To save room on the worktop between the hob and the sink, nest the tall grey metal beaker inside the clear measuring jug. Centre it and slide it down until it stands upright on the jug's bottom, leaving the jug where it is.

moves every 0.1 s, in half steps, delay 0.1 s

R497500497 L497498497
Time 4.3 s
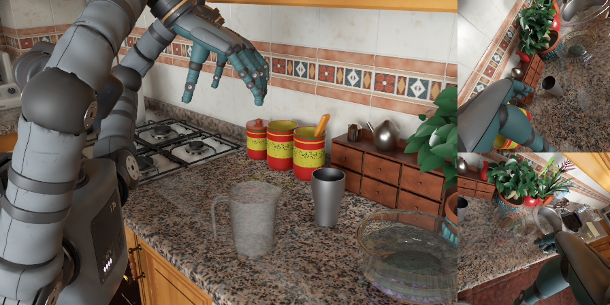C522 R497547424500600500600500491096t515488623i521606624m504606625r487607622l472604602e451534372 L505563511500600500400500509096t515512623i521394624m504394625r487393622l472396602e434559517

Lm500502500
Li498500500m500519499r500511501l500502501
L498500499i496500500m500544485r500542494l502524507
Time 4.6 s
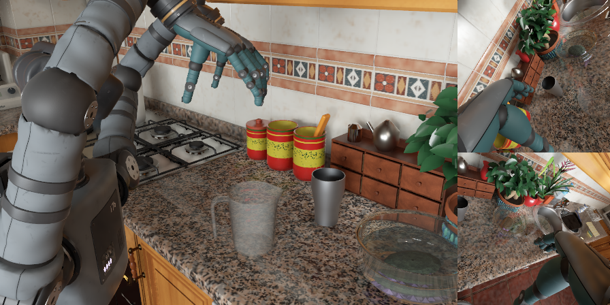C522 R497547424500600500600500491096t515488623i521606624m504606625r487607622l472604602e451534372 L505563511500600500400500509096t515512623i521394624m504396625r487394622l472396602e434559517

Li495500500m502554462r502563467l506554496
Lm502539457r503549448l507560467
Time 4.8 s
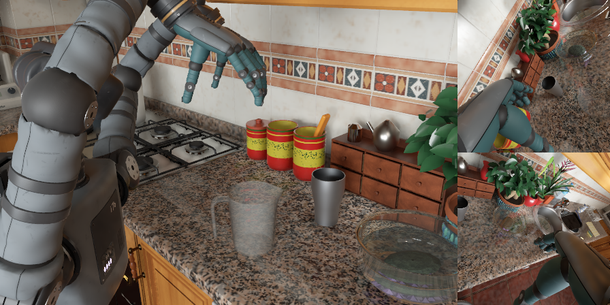C522 R497547424500600500600500491096t515488623i521606624m504606625r487607622l472604602e451534372 L505563511500600500400500509085t515512623i518395624m504430616r487425619l473413608e434559517

Li498500500m502516471l505536455
Ll501509467
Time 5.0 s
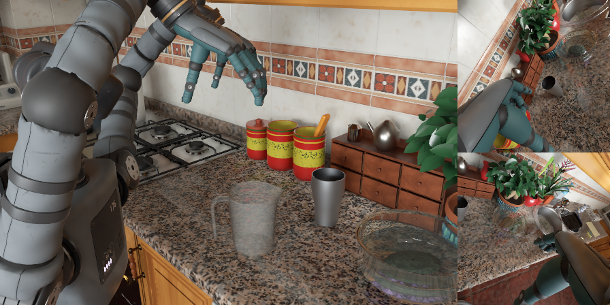C522 R497547424500600500600500491096t515488623i521606624m504606625r487607622l472604602e451534372 L505563511500600500400500509072t515512623i516396624m506455584r490460579l478460584e434559517

Lm500501494r500500496l500499486
Lm500500495r500500498l500499496
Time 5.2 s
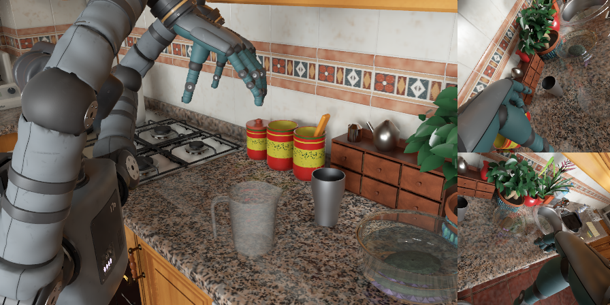C522 R497547424500600500600500491096t515488623i521606624m504606625r487607622l472604602e451534372 L505563511500600500400500509072t515512623i515395624m506457578r490461570l479462564e434559517

L501502498r500499496l500499497
L511508495500498500500
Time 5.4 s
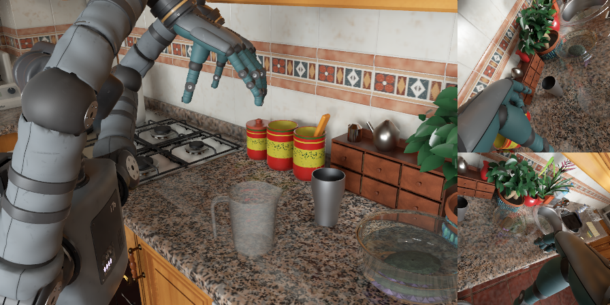C522 R497547424500600500600500491096t515488623i521606624m504606625r487607622l472604602e451534372 L505563511500600500400500509072t515512623i515394624m506457575r490461569l479461561e434559517

L525520493500496500500r500500498
L541532490499494498500r500500499
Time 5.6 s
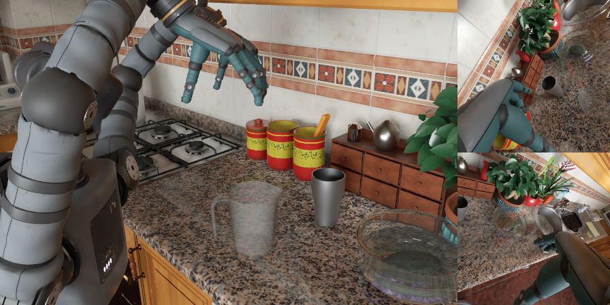C522 R497547424500600500600500491096t515488623i521606624m504606625r487607622l472604602e451534372 L507564511500600500400500508072t515512623i515394624m506457574r490460567l478461560e434559517

L555544490501494498500
L567552488502492499500
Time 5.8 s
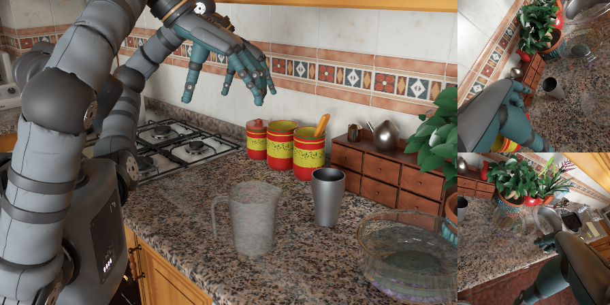C522 R497547424500600500600500491096t515488623i521606624m504606625r487607622l472604602e451534372 L515570510500600500400500506072t515512623i515394624m506457574r490460566l478461560e438560518

L573558485500490500500
L575562484499490498500
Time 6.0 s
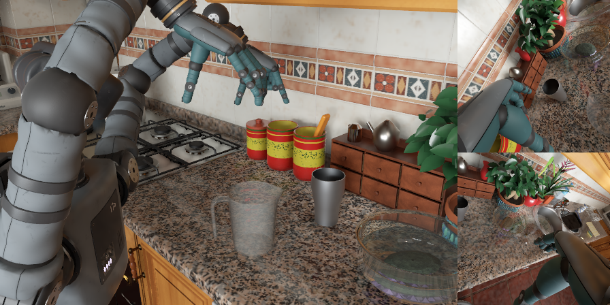C522 R497547424500600500600500491096t515488623i521606624m504606625r487607622l472604602e451534372 L523576508500600500400500502072t515512623i515394624m506457574r490460566l478461560e442560517

L573562487501490496500
L571564487501490496500
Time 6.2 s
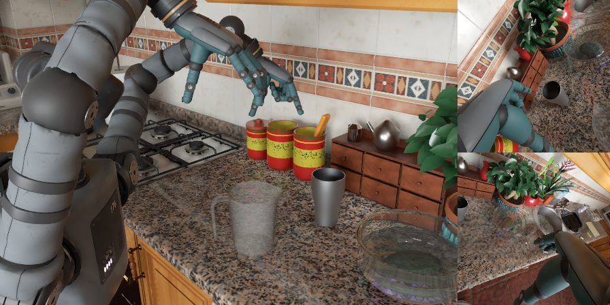C522 R497547424500600500600500491096t515488623i521606624m504606625r487607622l472604602e451534372 L529582507500600500400500499072t515512623i515394624m506457574r490460566l478461560e444560517

L569566486499490498500
L567568486499490498500
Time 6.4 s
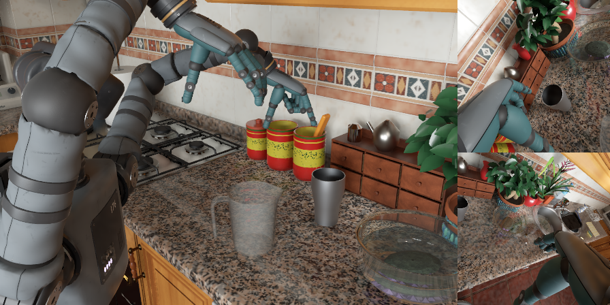C522 R497547424500600500600500491096t515488623i521606624m504606625r487607622l472604602e451534372 L537589506501600500400501495072t515512623i515394624m506457574r490460566l478461560e448560516

L566568489501490498500
L563570487501490498500
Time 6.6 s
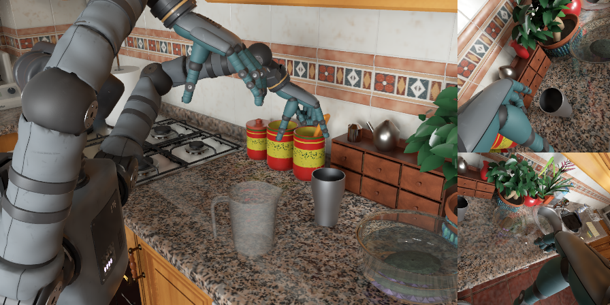C522 R497547424500600500600500491096t515488623i521606624m504606625r487607622l472604602e451534372 L545597505500600500400500492072t515512623i515394624m506457574r490460566l478461560e454559514

L553566488501492496500
L543560491
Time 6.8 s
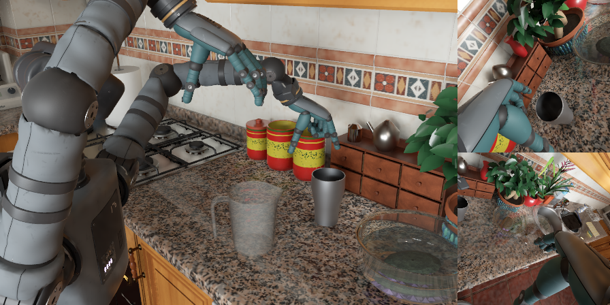C522 R498547424500600500600500491096t515488623i521606624m504606625r487607622l472604602e451534372 L553607503501600500401501488072t515512623i515394624m506457574r490460566l478461560e462560511

L529546493499498498500
L517530495
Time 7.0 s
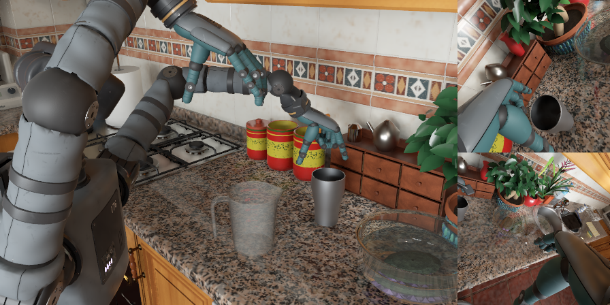C522 R497547424500600500600500491096t515488623i521606624m504606625r487607622l472604602e451534372 L557612503501600501401501487072t515512623i515394624m506457574r490460566l478461560e464561511

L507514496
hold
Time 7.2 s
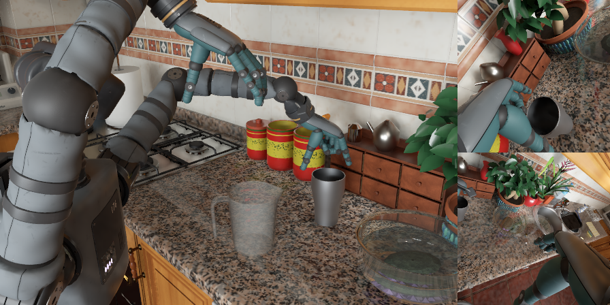C522 R497547424500600500600500491096t515488623i521606624m504606625r487607622l472604602e451534372 L558615503501600500401501487072t515512623i515394624m506457574r490460566l478461560e467562510

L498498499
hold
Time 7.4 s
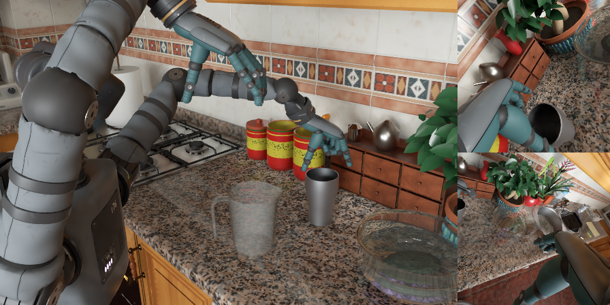C522 R497547424500600500600500491096t515488623i521606624m504606625r487607622l472604602e451534372 L559615503502600500401502487072t515512623i515394624m506457574r490460566l478461560e467562510

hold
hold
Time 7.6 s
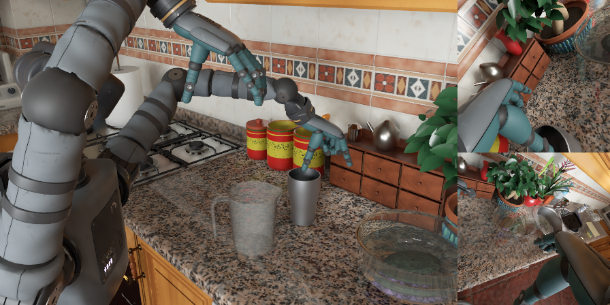C522 R497547424500600500600500491096t515488623i521606624m504606625r487607622l472604602e451534372 L559615503502600500401502487072t515512623i515394624m506457574r490460566l478461560e467562510

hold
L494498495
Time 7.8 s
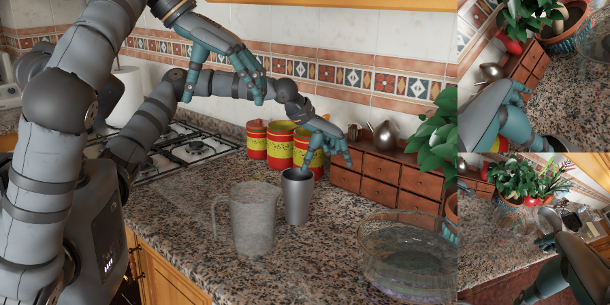C522 R497547424500600500600500491096t515488623i521606624m504606625r487607622l472604602e451534372 L559615503502600500401502487072t515512623i515394624m506457574r490460566l478461560e467562510

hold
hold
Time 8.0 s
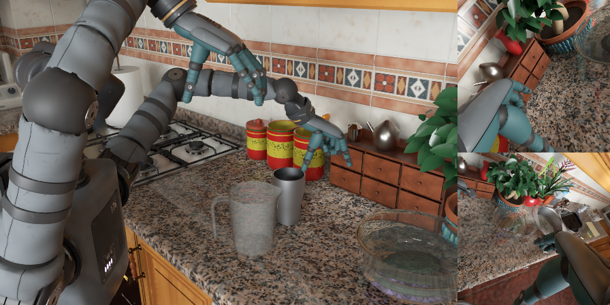C522 R497547424500600500600500491096t515488623i521606624m504606625r487607622l472604602e451534372 L558615502502600500401502487072t515512623i515394624m506457574r490460566l478461560e467562510

L495498497
L487496500
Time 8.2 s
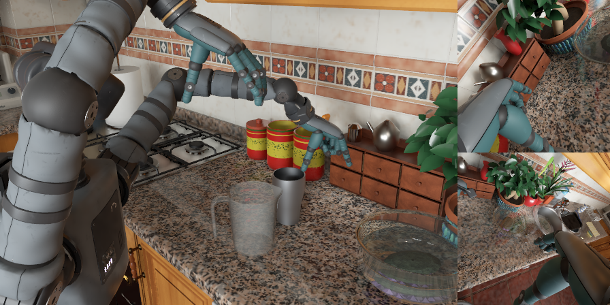C522 R497547424500600500600500491096t515488623i521606624m504606625r487607622l472604602e451534372 L558615502502600500401502487072t515512623i515394624m506457574r490460566l478461560e467562510

L477496501
L461496503
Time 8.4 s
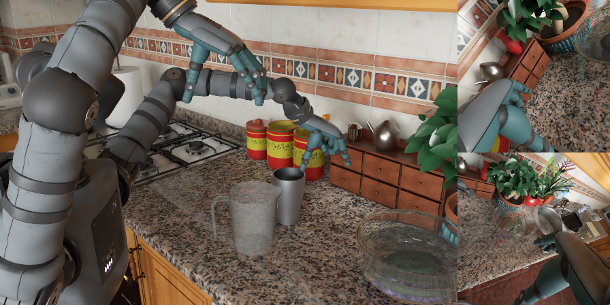C522 R497547424500600500600500491096t515488623i521606624m504606625r487607622l472604602e451534372 L557614503502600500401502487072t515512623i515394624m506457574r490460566l478461560e466562510

L447494505
L437494506e447504526
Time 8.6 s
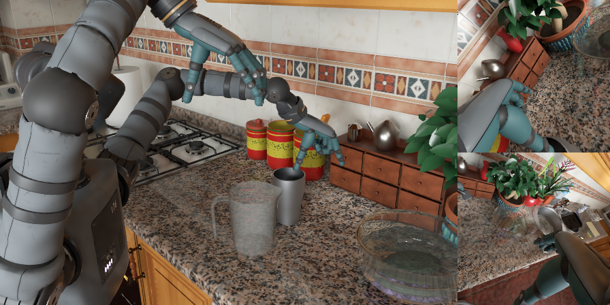C522 R497547424500600500600500491096t515488623i521606624m504606625r487607622l472604602e451534372 L551614504502600500401502487072t515512623i515394624m506457574r490460566l478461560e460562514

L433496505
L431500506
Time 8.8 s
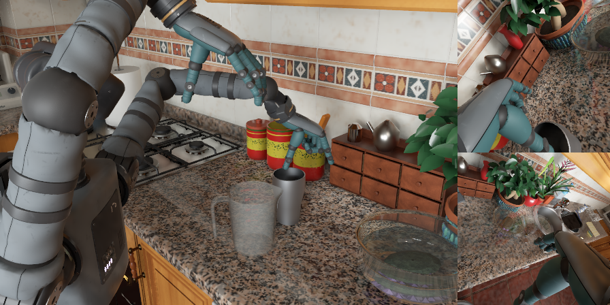C522 R497547424500600500600500491096t515488623i521606624m504606625r487607622l472604602e451533372 L545613504502600500401502487072t515512623i515394624m506457574r490460566l478461560e456562516

L435508507
L455522503
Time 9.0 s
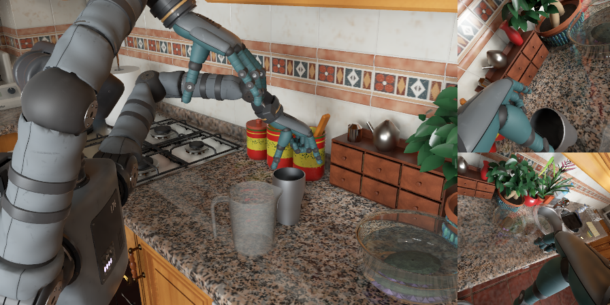C522 R497547424500600500600500491096t515488623i521606624m504606625r487607622l472604602e451533372 L538614505502600500401502487072t515512623i515394624m506457574r490460566l478461560e449565519

L477536501t500498501i500502501
L489534499t500495501i500505501
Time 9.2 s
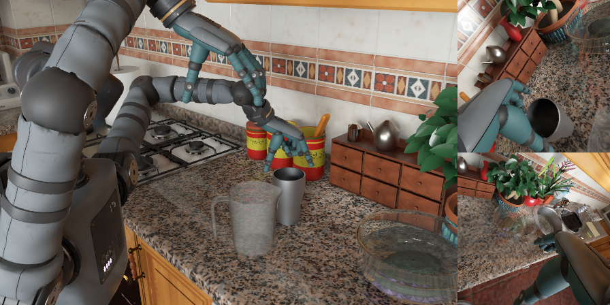C522 R497547424500600500600500491096t515488623i521606624m504606625r487607622l472604602e451534372 L534618506502600500401502487071t515512623i515395624m506457574r490460566l478461560e445570522

L495524497t500498501i500502501
hold
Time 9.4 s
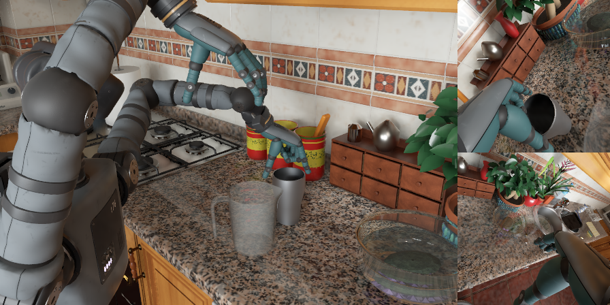C522 R498547424500600500600500491096t515488623i521606624m504606625r487607622l472604602e451534372 L534621506502600500401502487066t515509624i515401626m506457574r490460566l478461560e445571523

L495502497
hold
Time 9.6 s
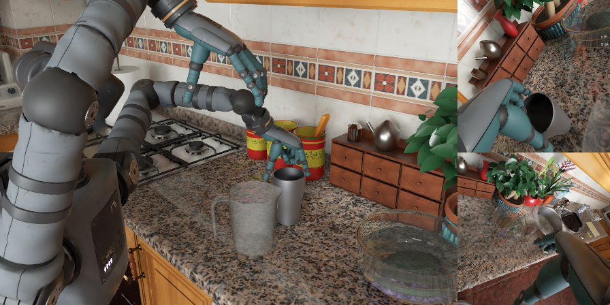C522 R497547424500600500600500491096t515488623i521606624m504606625r487607622l472604602e451534372 L534621506502600500401502487067t515509624i515399625m506457574r490460566l478461560e445571523

L498498499
hold
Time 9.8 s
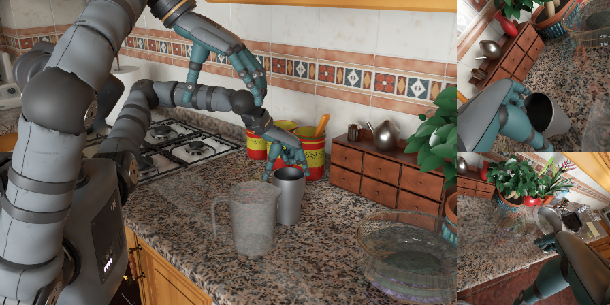C522 R497547424500600500600500491096t515488623i521606624m504606625r487607622l472604602e451533372 L534621505502600500401502487067t515510624i515398625m506457574r490460566l478461560e444571523

Lt500496501i500502501
Lt500491500i500508500
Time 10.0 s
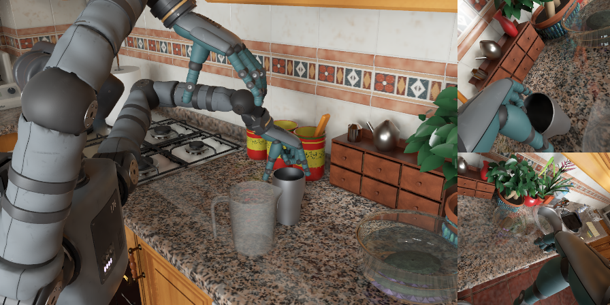C522 R497547424500600500600500491096t515488623i521606624m504606625r487607622l472604602e451533372 L534621506502600500401502487067t515510624i515398625m506457574r490460566l478461560e445571523

Lt500488500i500511500
Lt500491499i500510499
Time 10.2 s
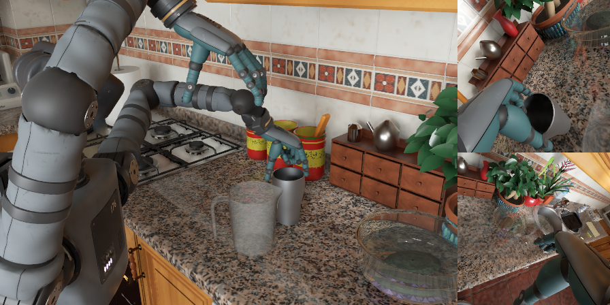C522 R497547424500600500600500491096t515488623i521606624m504606625r487607622l472604602e451533372 L534621506502600500401502487057t515502625i515405626m506457574r490460566l478461560e445571523

Lt500499500i499500500
Lt500498501i500503501
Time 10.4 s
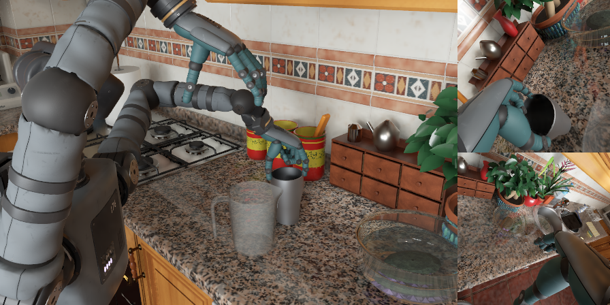C522 R497547424500600500600500491096t515488623i521606624m504606625r487607622l472604602e451533372 L534621506502600500401502487053t515500624i515408625m506457574r490460566l478461560e445571523

Lt500492501i500508501m500500497r500500498l501500498
Lt500489501i501513501r500500497
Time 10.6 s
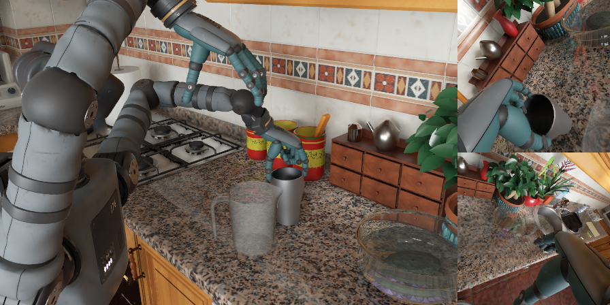C522 R497547424500600500600500491096t515488623i521606624m504606625r487607622l472604602e451533372 L534621506502600500401502487052t515499625i515408626m506457573r490460566l479461559e445571523

Li501511501m500500497r500500497l501500497
L498488499t500489500i501512500m500500497r500500497
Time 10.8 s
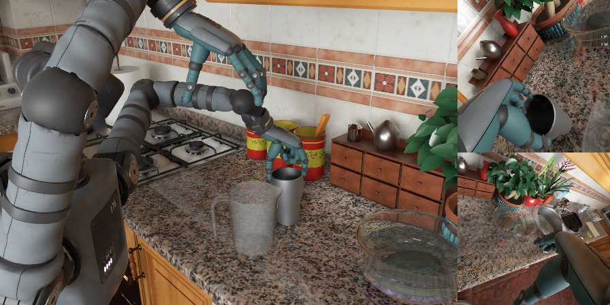C522 R497547424500600500600500491096t515488623i521606624m504606625r487607622l472604602e451533372 L534621506502600500401502487051t515499625i515409626m506457571r490460563l479461557e445571523

L497472497m500500497r500500497l501500498
L497448497i500511500m500500497r500500497l500500498
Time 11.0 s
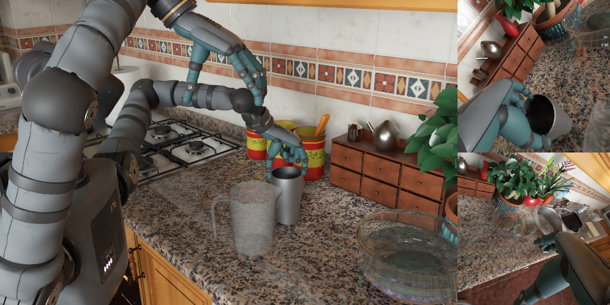C522 R497547424500600500600500491096t515488623i521606624m504606625r487607622l472604602e451533372 L534619505502600500401502487051t515499624i515410626m506457569r490460562l479461556e444570522

L495428497t500488501m500500497r500500497l500500498
L494410495
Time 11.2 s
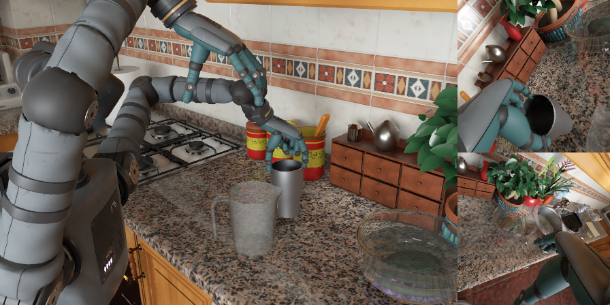C522 R497547424500600500600500491096t515488623i521606624m504606625r487607622l472604602e451533372 L534613506502600500401502487051t515499624i515410625m506457568r490460560l479460555e444569522

L493400492m500500497r500499497l500499498
L490396488
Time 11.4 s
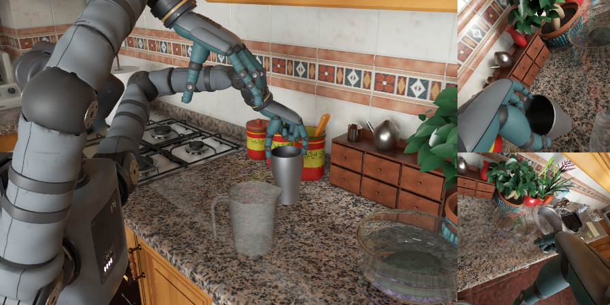C522 R497547424500600500600500491096t515488623i521606624m504606625r487607622l472604602e451533372 L533600505502600500401502487051t515499625i515410625m506457565r490460559l479460554e444563519

L487396485
L482396480m500499498r499499499l500499498e498452465
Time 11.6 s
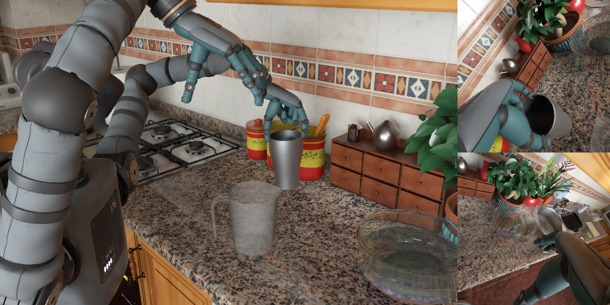C522 R497547424500600500600500491096t515488623i521606624m504606625r487607622l472604602e451533372 L533592504502600500401502487051t515499625i515410625m506457564r490460557l479460553e444560517

L475402472
L461418453
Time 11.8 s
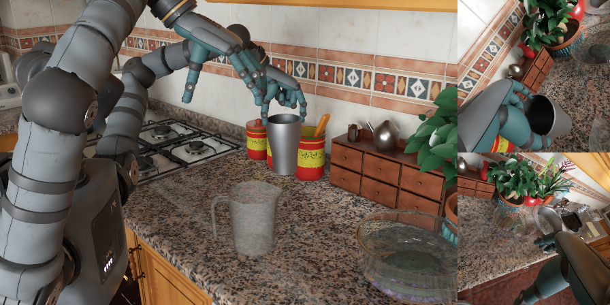C522 R497547424500600500600500491096t515488623i521606624m504606625r487607622l472604602e451533372 L531580502502600500401502487052t515499625i515410625m506456563r490459557l478459552e444555514

L448444438m500499500r500498499
L440484430
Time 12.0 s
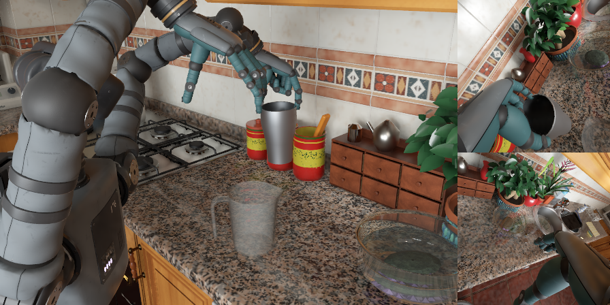C522 R497547424500600500600500491096t515488623i521606624m504606625r487607622l472604602e451533372 L525571494502600500401502487052t515499625i515410625m506455563r490458556l478459551e440549509

L437520429
L444538437500502500500
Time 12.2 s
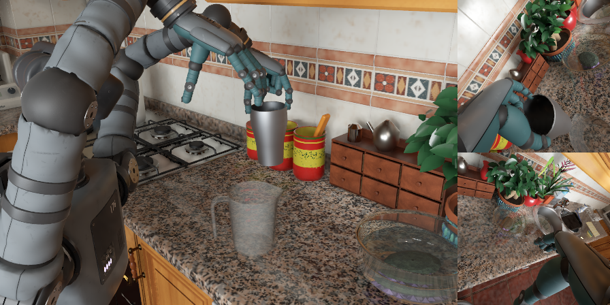C522 R497547424500600500600500491096t515488623i521606624m504606625r487607622l472604602e451533372 L519572488502600501401502487052t515499625i515410625m506455563r490457556l478459551e438549509

L455540449
L470532463500500500500
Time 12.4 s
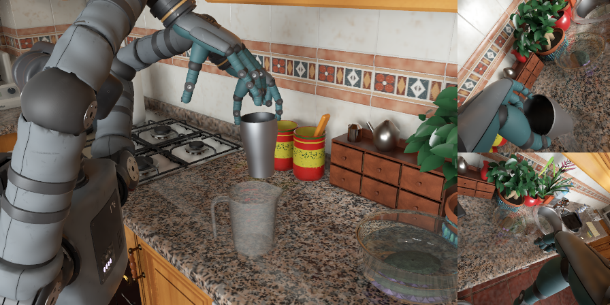C522 R497547424500600500600500491096t515488623i521606624m504606625r487607622l472604602e451534372 L514577482502600501401502488052t515499625i515410625m506455563r490457556l478459551e434550510

L481520477
L488508487
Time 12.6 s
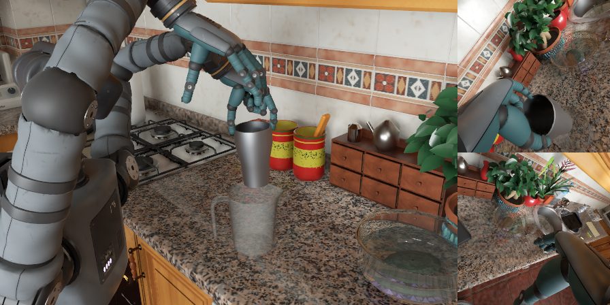C522 R497547424500600500600500491096t515488623i521606624m504606625r487607622l472604602e451534373 L511580479503600501401503487052t515499625i515410625m506455563r490457556l478459551e432551510

hold
hold
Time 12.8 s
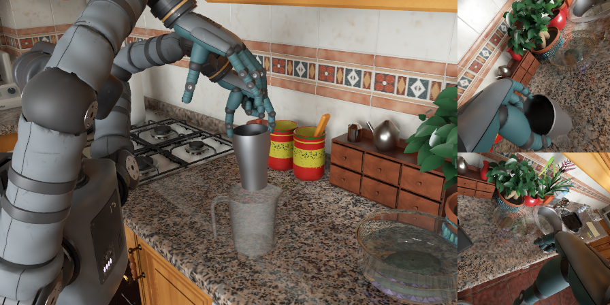C522 R497547424500600500600500491096t515488623i521606624m504606625r487607622l472604602e451534373 L510581478502600501401502487052t515499625i515410625m506455563r490457556l478459551e431551510

hold
L499508498
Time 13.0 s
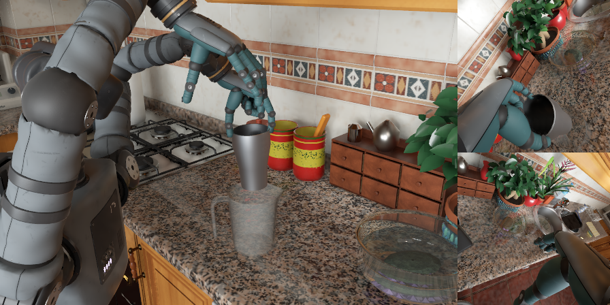C522 R497547424500600500600500491096t515488623i521606624m504606625r487607622l472604602e451534373 L510581478502600501401502487052t515499625i515410625m506455563r490457556l478459551e431551511

L502522499499500502500
L502542499499500504500
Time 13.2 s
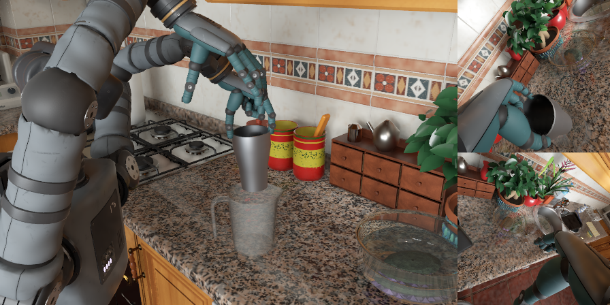C522 R497547424500600500600500491096t515488623i521606624m504606625r487607622l472604602e451534372 L511582478502600501401502487052t515499625i515410625m506455563r490457556l478459551e431551511

L501558498498500507500
L499570498498500507500e508514512
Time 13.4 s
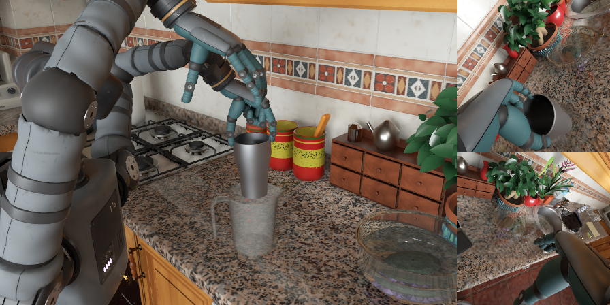C522 R497547424500600500600500491096t515488623i521606624m504606625r487607622l472604602e451534372 L511589478499600500401499487052t515499625i515410625m506455563r490457556l478459551e432553513

L498578499499500504500
L497576497501500502500
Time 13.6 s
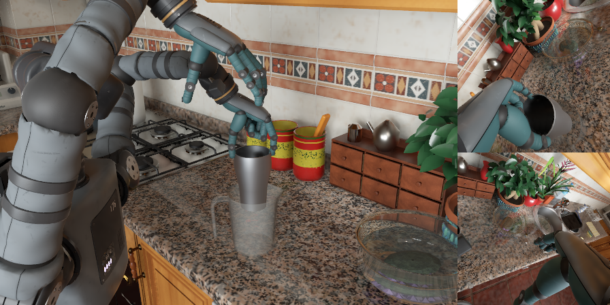C522 R497547424500600500600500491096t515488623i521606624m504606625r487607622l472604602e451534372 L511598478497600499401497487052t515499625i515410625m506455563r490457556l478459551e433555514

L497572497
L498562499
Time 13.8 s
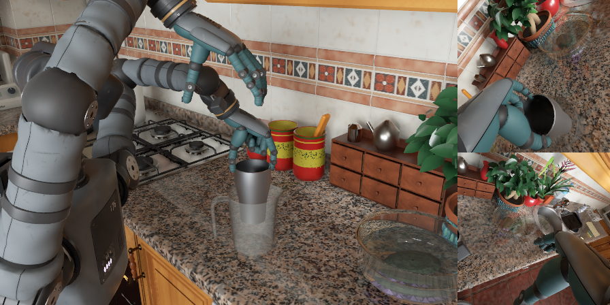C522 R497547424500600500600500491096t515488623i521606624m504606625r487607622l472604602e451534372 L511607478496600499401496487052t515499625i515410625m506455563r490457556l478459551e434557516

L498550499
L498540499
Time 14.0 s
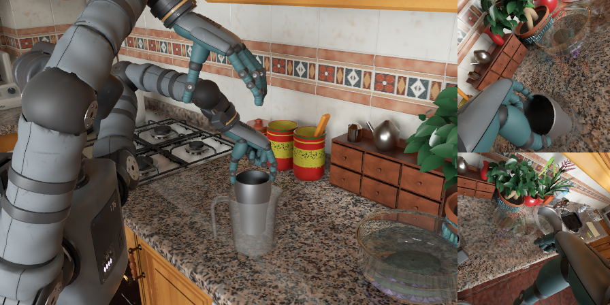C522 R497547424500600500600500491096t515488623i521606624m504606625r487607622l472604602e451534372 L511612478496600499401496487052t515499625i515410625m506455563r490457556l478459551e435558517

L498534499
L497526497
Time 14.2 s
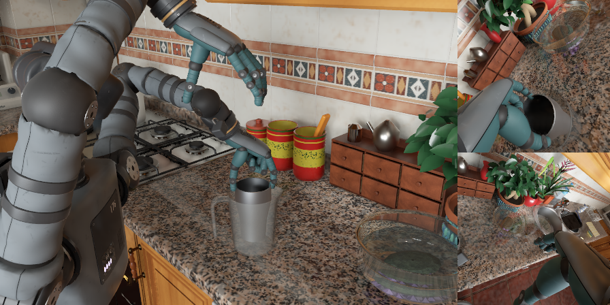C522 R497547424500600500600500491096t515488623i521606624m504606625r487607622l472604602e451534372 L511617478496600499401496487052t515499625i515410625m506455563r490457556l478459551e436559517

L497520497
L498516499
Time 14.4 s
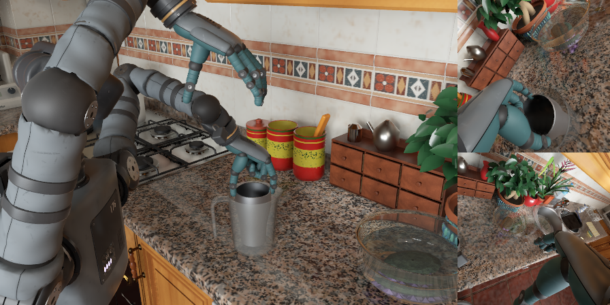C522 R497547424500600500600500491096t515488623i521606624m504606625r487607622l472604602e451534372 L511618478496600499401496487052t515499625i515410625m506455563r490457556l478459551e436560518

L498514499
hold
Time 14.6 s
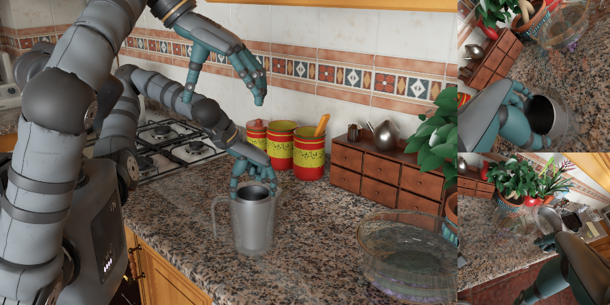C522 R497547424500600500600500491096t515488623i521606624m504606625r487607622l472604602e451534372 L511621478497600499401497487052t515499625i515410625m506455563r490457556l478459551e437560518

hold
R498500499
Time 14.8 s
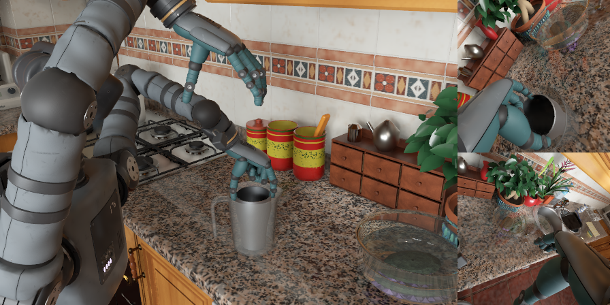C522 R497547424500600500600500491096t515488623i521606624m504606625r487607622l472604602e451534372 L511621478497600499401497487052t515499625i515410625m506455563r490457556l478459551e437560518

hold
L498502499t499491501i501508501
Lt499497500i500503500
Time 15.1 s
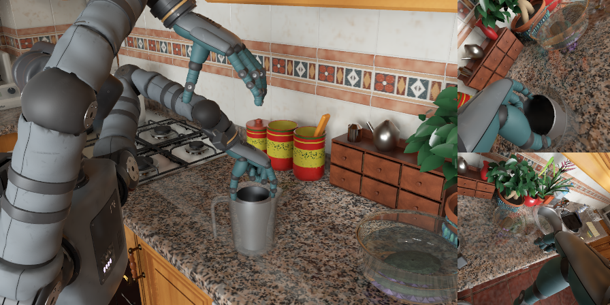C522 R497547424500600500600500491096t515488623i521606624m504606625r487607622l472604602e451534373 L511621478497600499401497487052t515499625i515410625m506455563r490457556l478459551e437560518

Lt500501500i500499500
Li500499500
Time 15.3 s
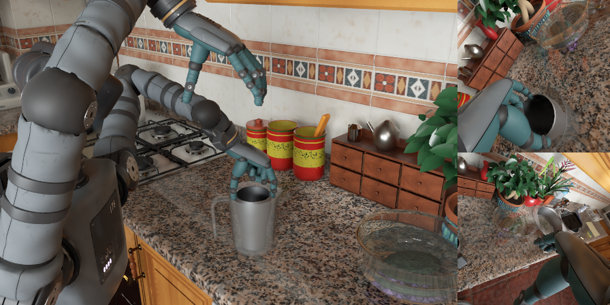C522 R497547424500600500600500491096t515488623i521606624m504606625r487607622l472604602e451534373 L511621478497600499401497487053t515500625i515409625m506455563r490457556l478459551e437560518

L498500499t501502500i500498500
Lt500502500i500498500
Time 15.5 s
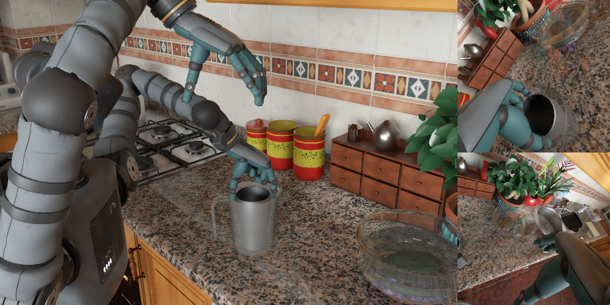C522 R497547424500600500600500491096t515488623i521606624m504606625r487607622l472604602e451534373 L511621478496600499401496487055t515501625i515408625m506455563r490457556l478459551e437560518

Lt500504500i500496500
Lt500503500i500495500m500501503r500501502l500501501
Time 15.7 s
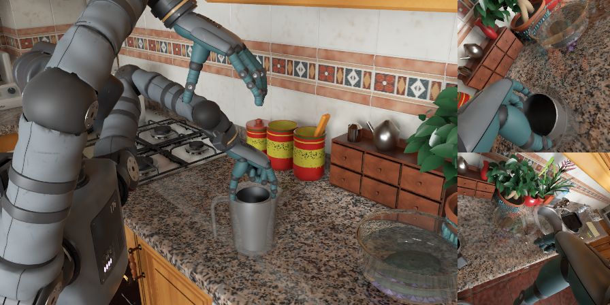C522 R497547424500600500600500491096t515488623i521606624m504606625r487607622l472604602e451534373 L511621478496600499401496487057t515502625i515406625m506455563r490457556l478459551e437560518

hold
Li500499500l500500501
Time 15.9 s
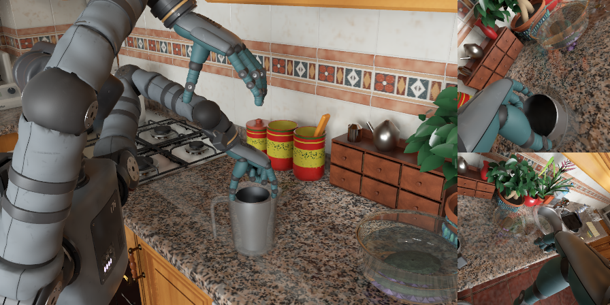C522 R497547424500600500600500491096t515488623i521606624m504606625r487607622l472604602e451534373 L511621478496600499401496487060t515504625i515403625m506455564r490458556l478459551e437560518

Lt500503500i500499500m500500503r500500502l500500502
L498498499m500501505r500500504l501501505
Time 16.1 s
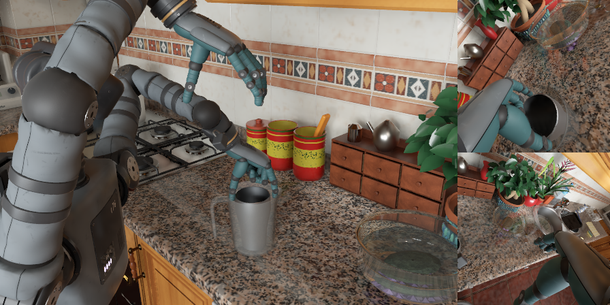C522 R497547424500600500600500491096t515488623i521606624m504606625r487607622l472604602e451534373 L511621478496600499401496487060t515504625i515402625m506456566r490458558l478459552e437560518

L498494499t500503499m500500506r500501504
L498490499t500503499m500500505r500500504
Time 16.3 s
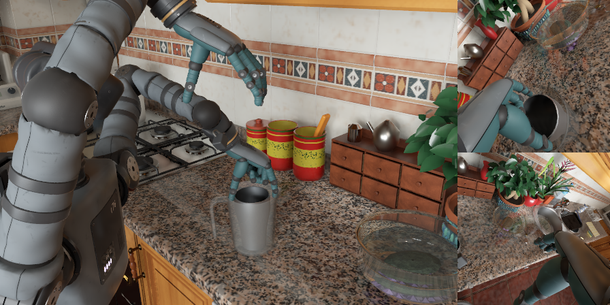C522 R497547424500600500600500491096t515488623i521606624m504606625r487607622l472604602e451534373 L511621478496600499401496487062t515505625i515401625m506456568r490458560l478460554e437560518

L497484497t500502500i500501501m500500504r500501505l500501504
L497472497t500500499i500500501r500500502l500500502
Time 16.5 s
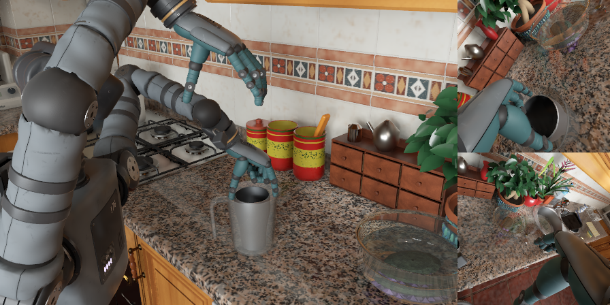C522 R497547424500600500600500491096t515488623i521606624m504606625r487607622l472604602e451534372 L511620478496600499401496487063t515506625i515401625m506456573r490459563l479461557e436560518

L498460499r500500502l500500502
L495448497r500501501
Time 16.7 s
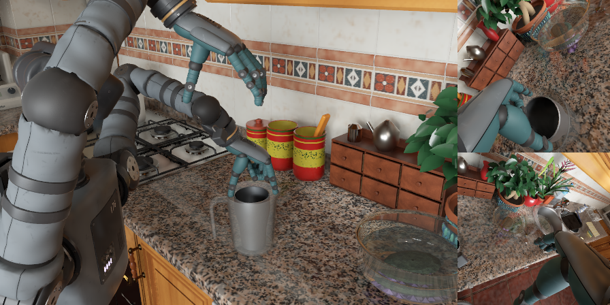C522 R497547424500600500600500491096t515488623i521606624m504606625r487607622l472604602e451534372 L511616478496600499401496487061t515505624i515402626m506456574r490459565l478461559e435559517

L491440492t500504500i500495499r500501501
L483434484t500504500i500494498
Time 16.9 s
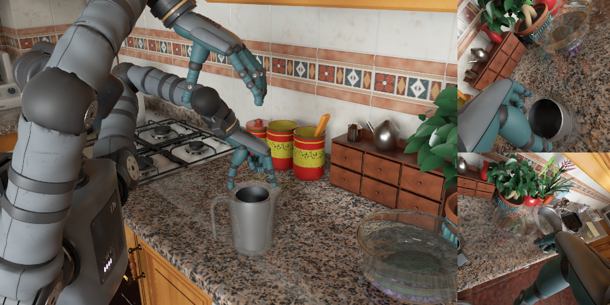C522 R497547424500600500600500491096t515488623i521606624m504606625r487607622l472604602e451534372 L511610478497600499401497487061t515506624i515403626m506456574r490460566l478461560e434557516

L473432479t500503500
L467438472
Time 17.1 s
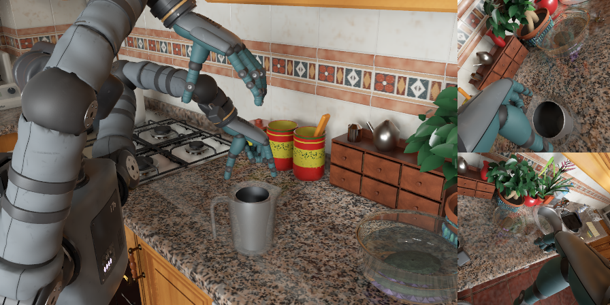C522 R497547424500600500600500491096t515488623i521606624m504606625r487607622l472604602e451534372 L509605477497600500401496487067t515509624i515399625m506456574r490460566l478461560e433556515

L464450471i500499500
L469464474
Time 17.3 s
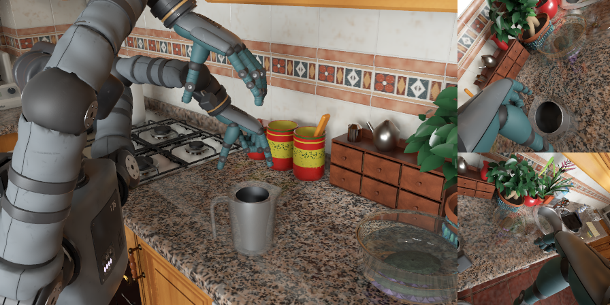C522 R497547424500600500600500491096t515488623i521606624m504606625r487607622l472604602e451534373 L506598474497600500401497487068t515510624i515397624m506456574r490460566l478461560e431554513

L472474477
L478482482
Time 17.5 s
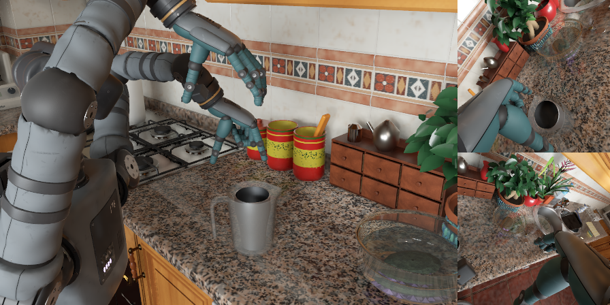C522 R497547424500600500600500491096t515488623i521606624m504606625r487607622l472604602e451534373 L502593470497600500401497487069t515510624i515396624m506456574r490460566l478461560e428552511

L486490488
L492496494
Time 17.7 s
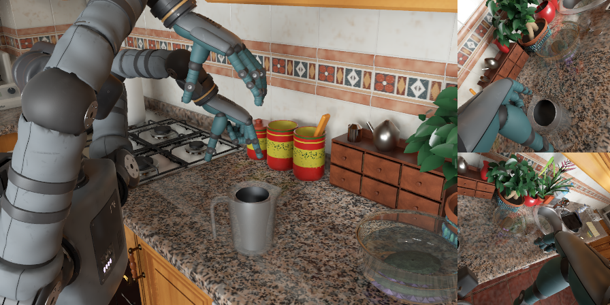C522 R497547424500600500600500491096t515488623i521606624m504606625r487607622l472604602e451534373 L500592469497600500401497487069t515510624i515397624m506456574r490460566l478461560e427552511

hold
hold
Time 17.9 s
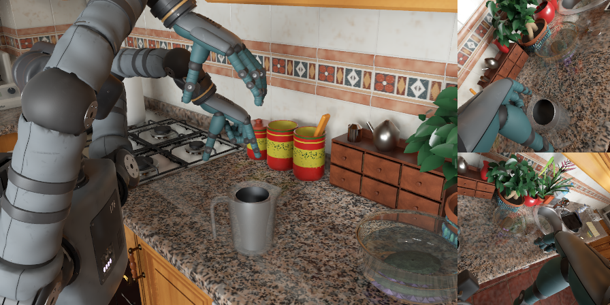C522 R497547424500600500600500491096t515488623i521606624m504606625r487607622l472604602e451534373 L500591469497600500401497487069t515510624i515397625m506456574r490460566l478461560e427551510

hold
hold
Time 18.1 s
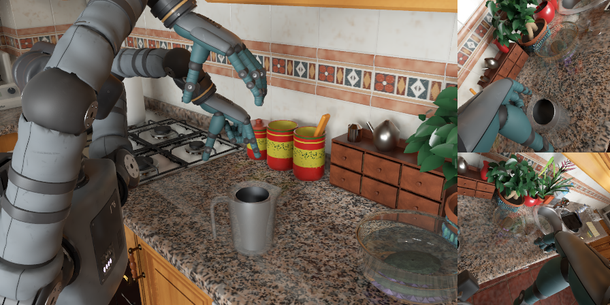C522 R497547424500600500600500491096t515488623i521606624m504606625r487607622l472604602e451534373 L500591469496600500401496487069t515510624i515397625m506456574r490460566l478461560e427551510

hold
hold
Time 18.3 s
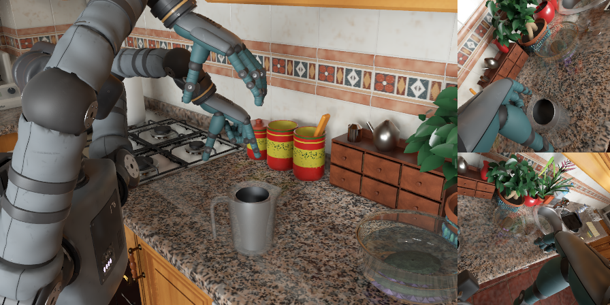C522 R497547424500600500600500491096t515488623i521606624m504606625r487607622l472604602e451534373 L500591469496600499401496487069t515510624i515397625m506456574r490460566l478461560e427551510

hold
hold
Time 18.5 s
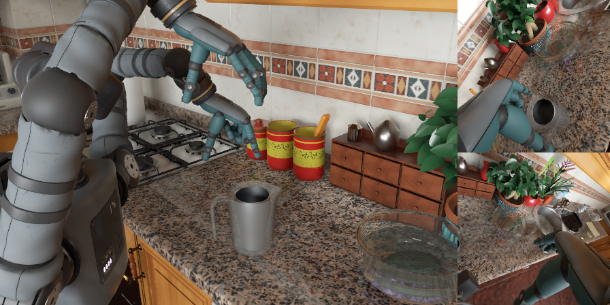C522 R497547424500600500600500491096t515488623i521606624m504606625r487607622l472604602e451534373 L500591469496600499401496487069t515510624i515397625m506456574r490460566l478461560e427551510

hold
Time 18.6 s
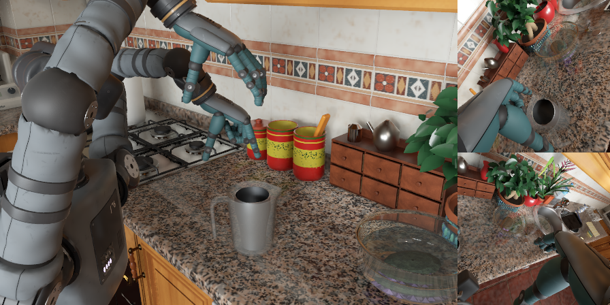C522 R497547424500600500600500491096t515488623i521606624m504606625r487607622l472604602e451534373 L500591469496600499401496487069t515510624i515397625m506456574r490460566l478461560e427551510

hold
hold
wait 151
done
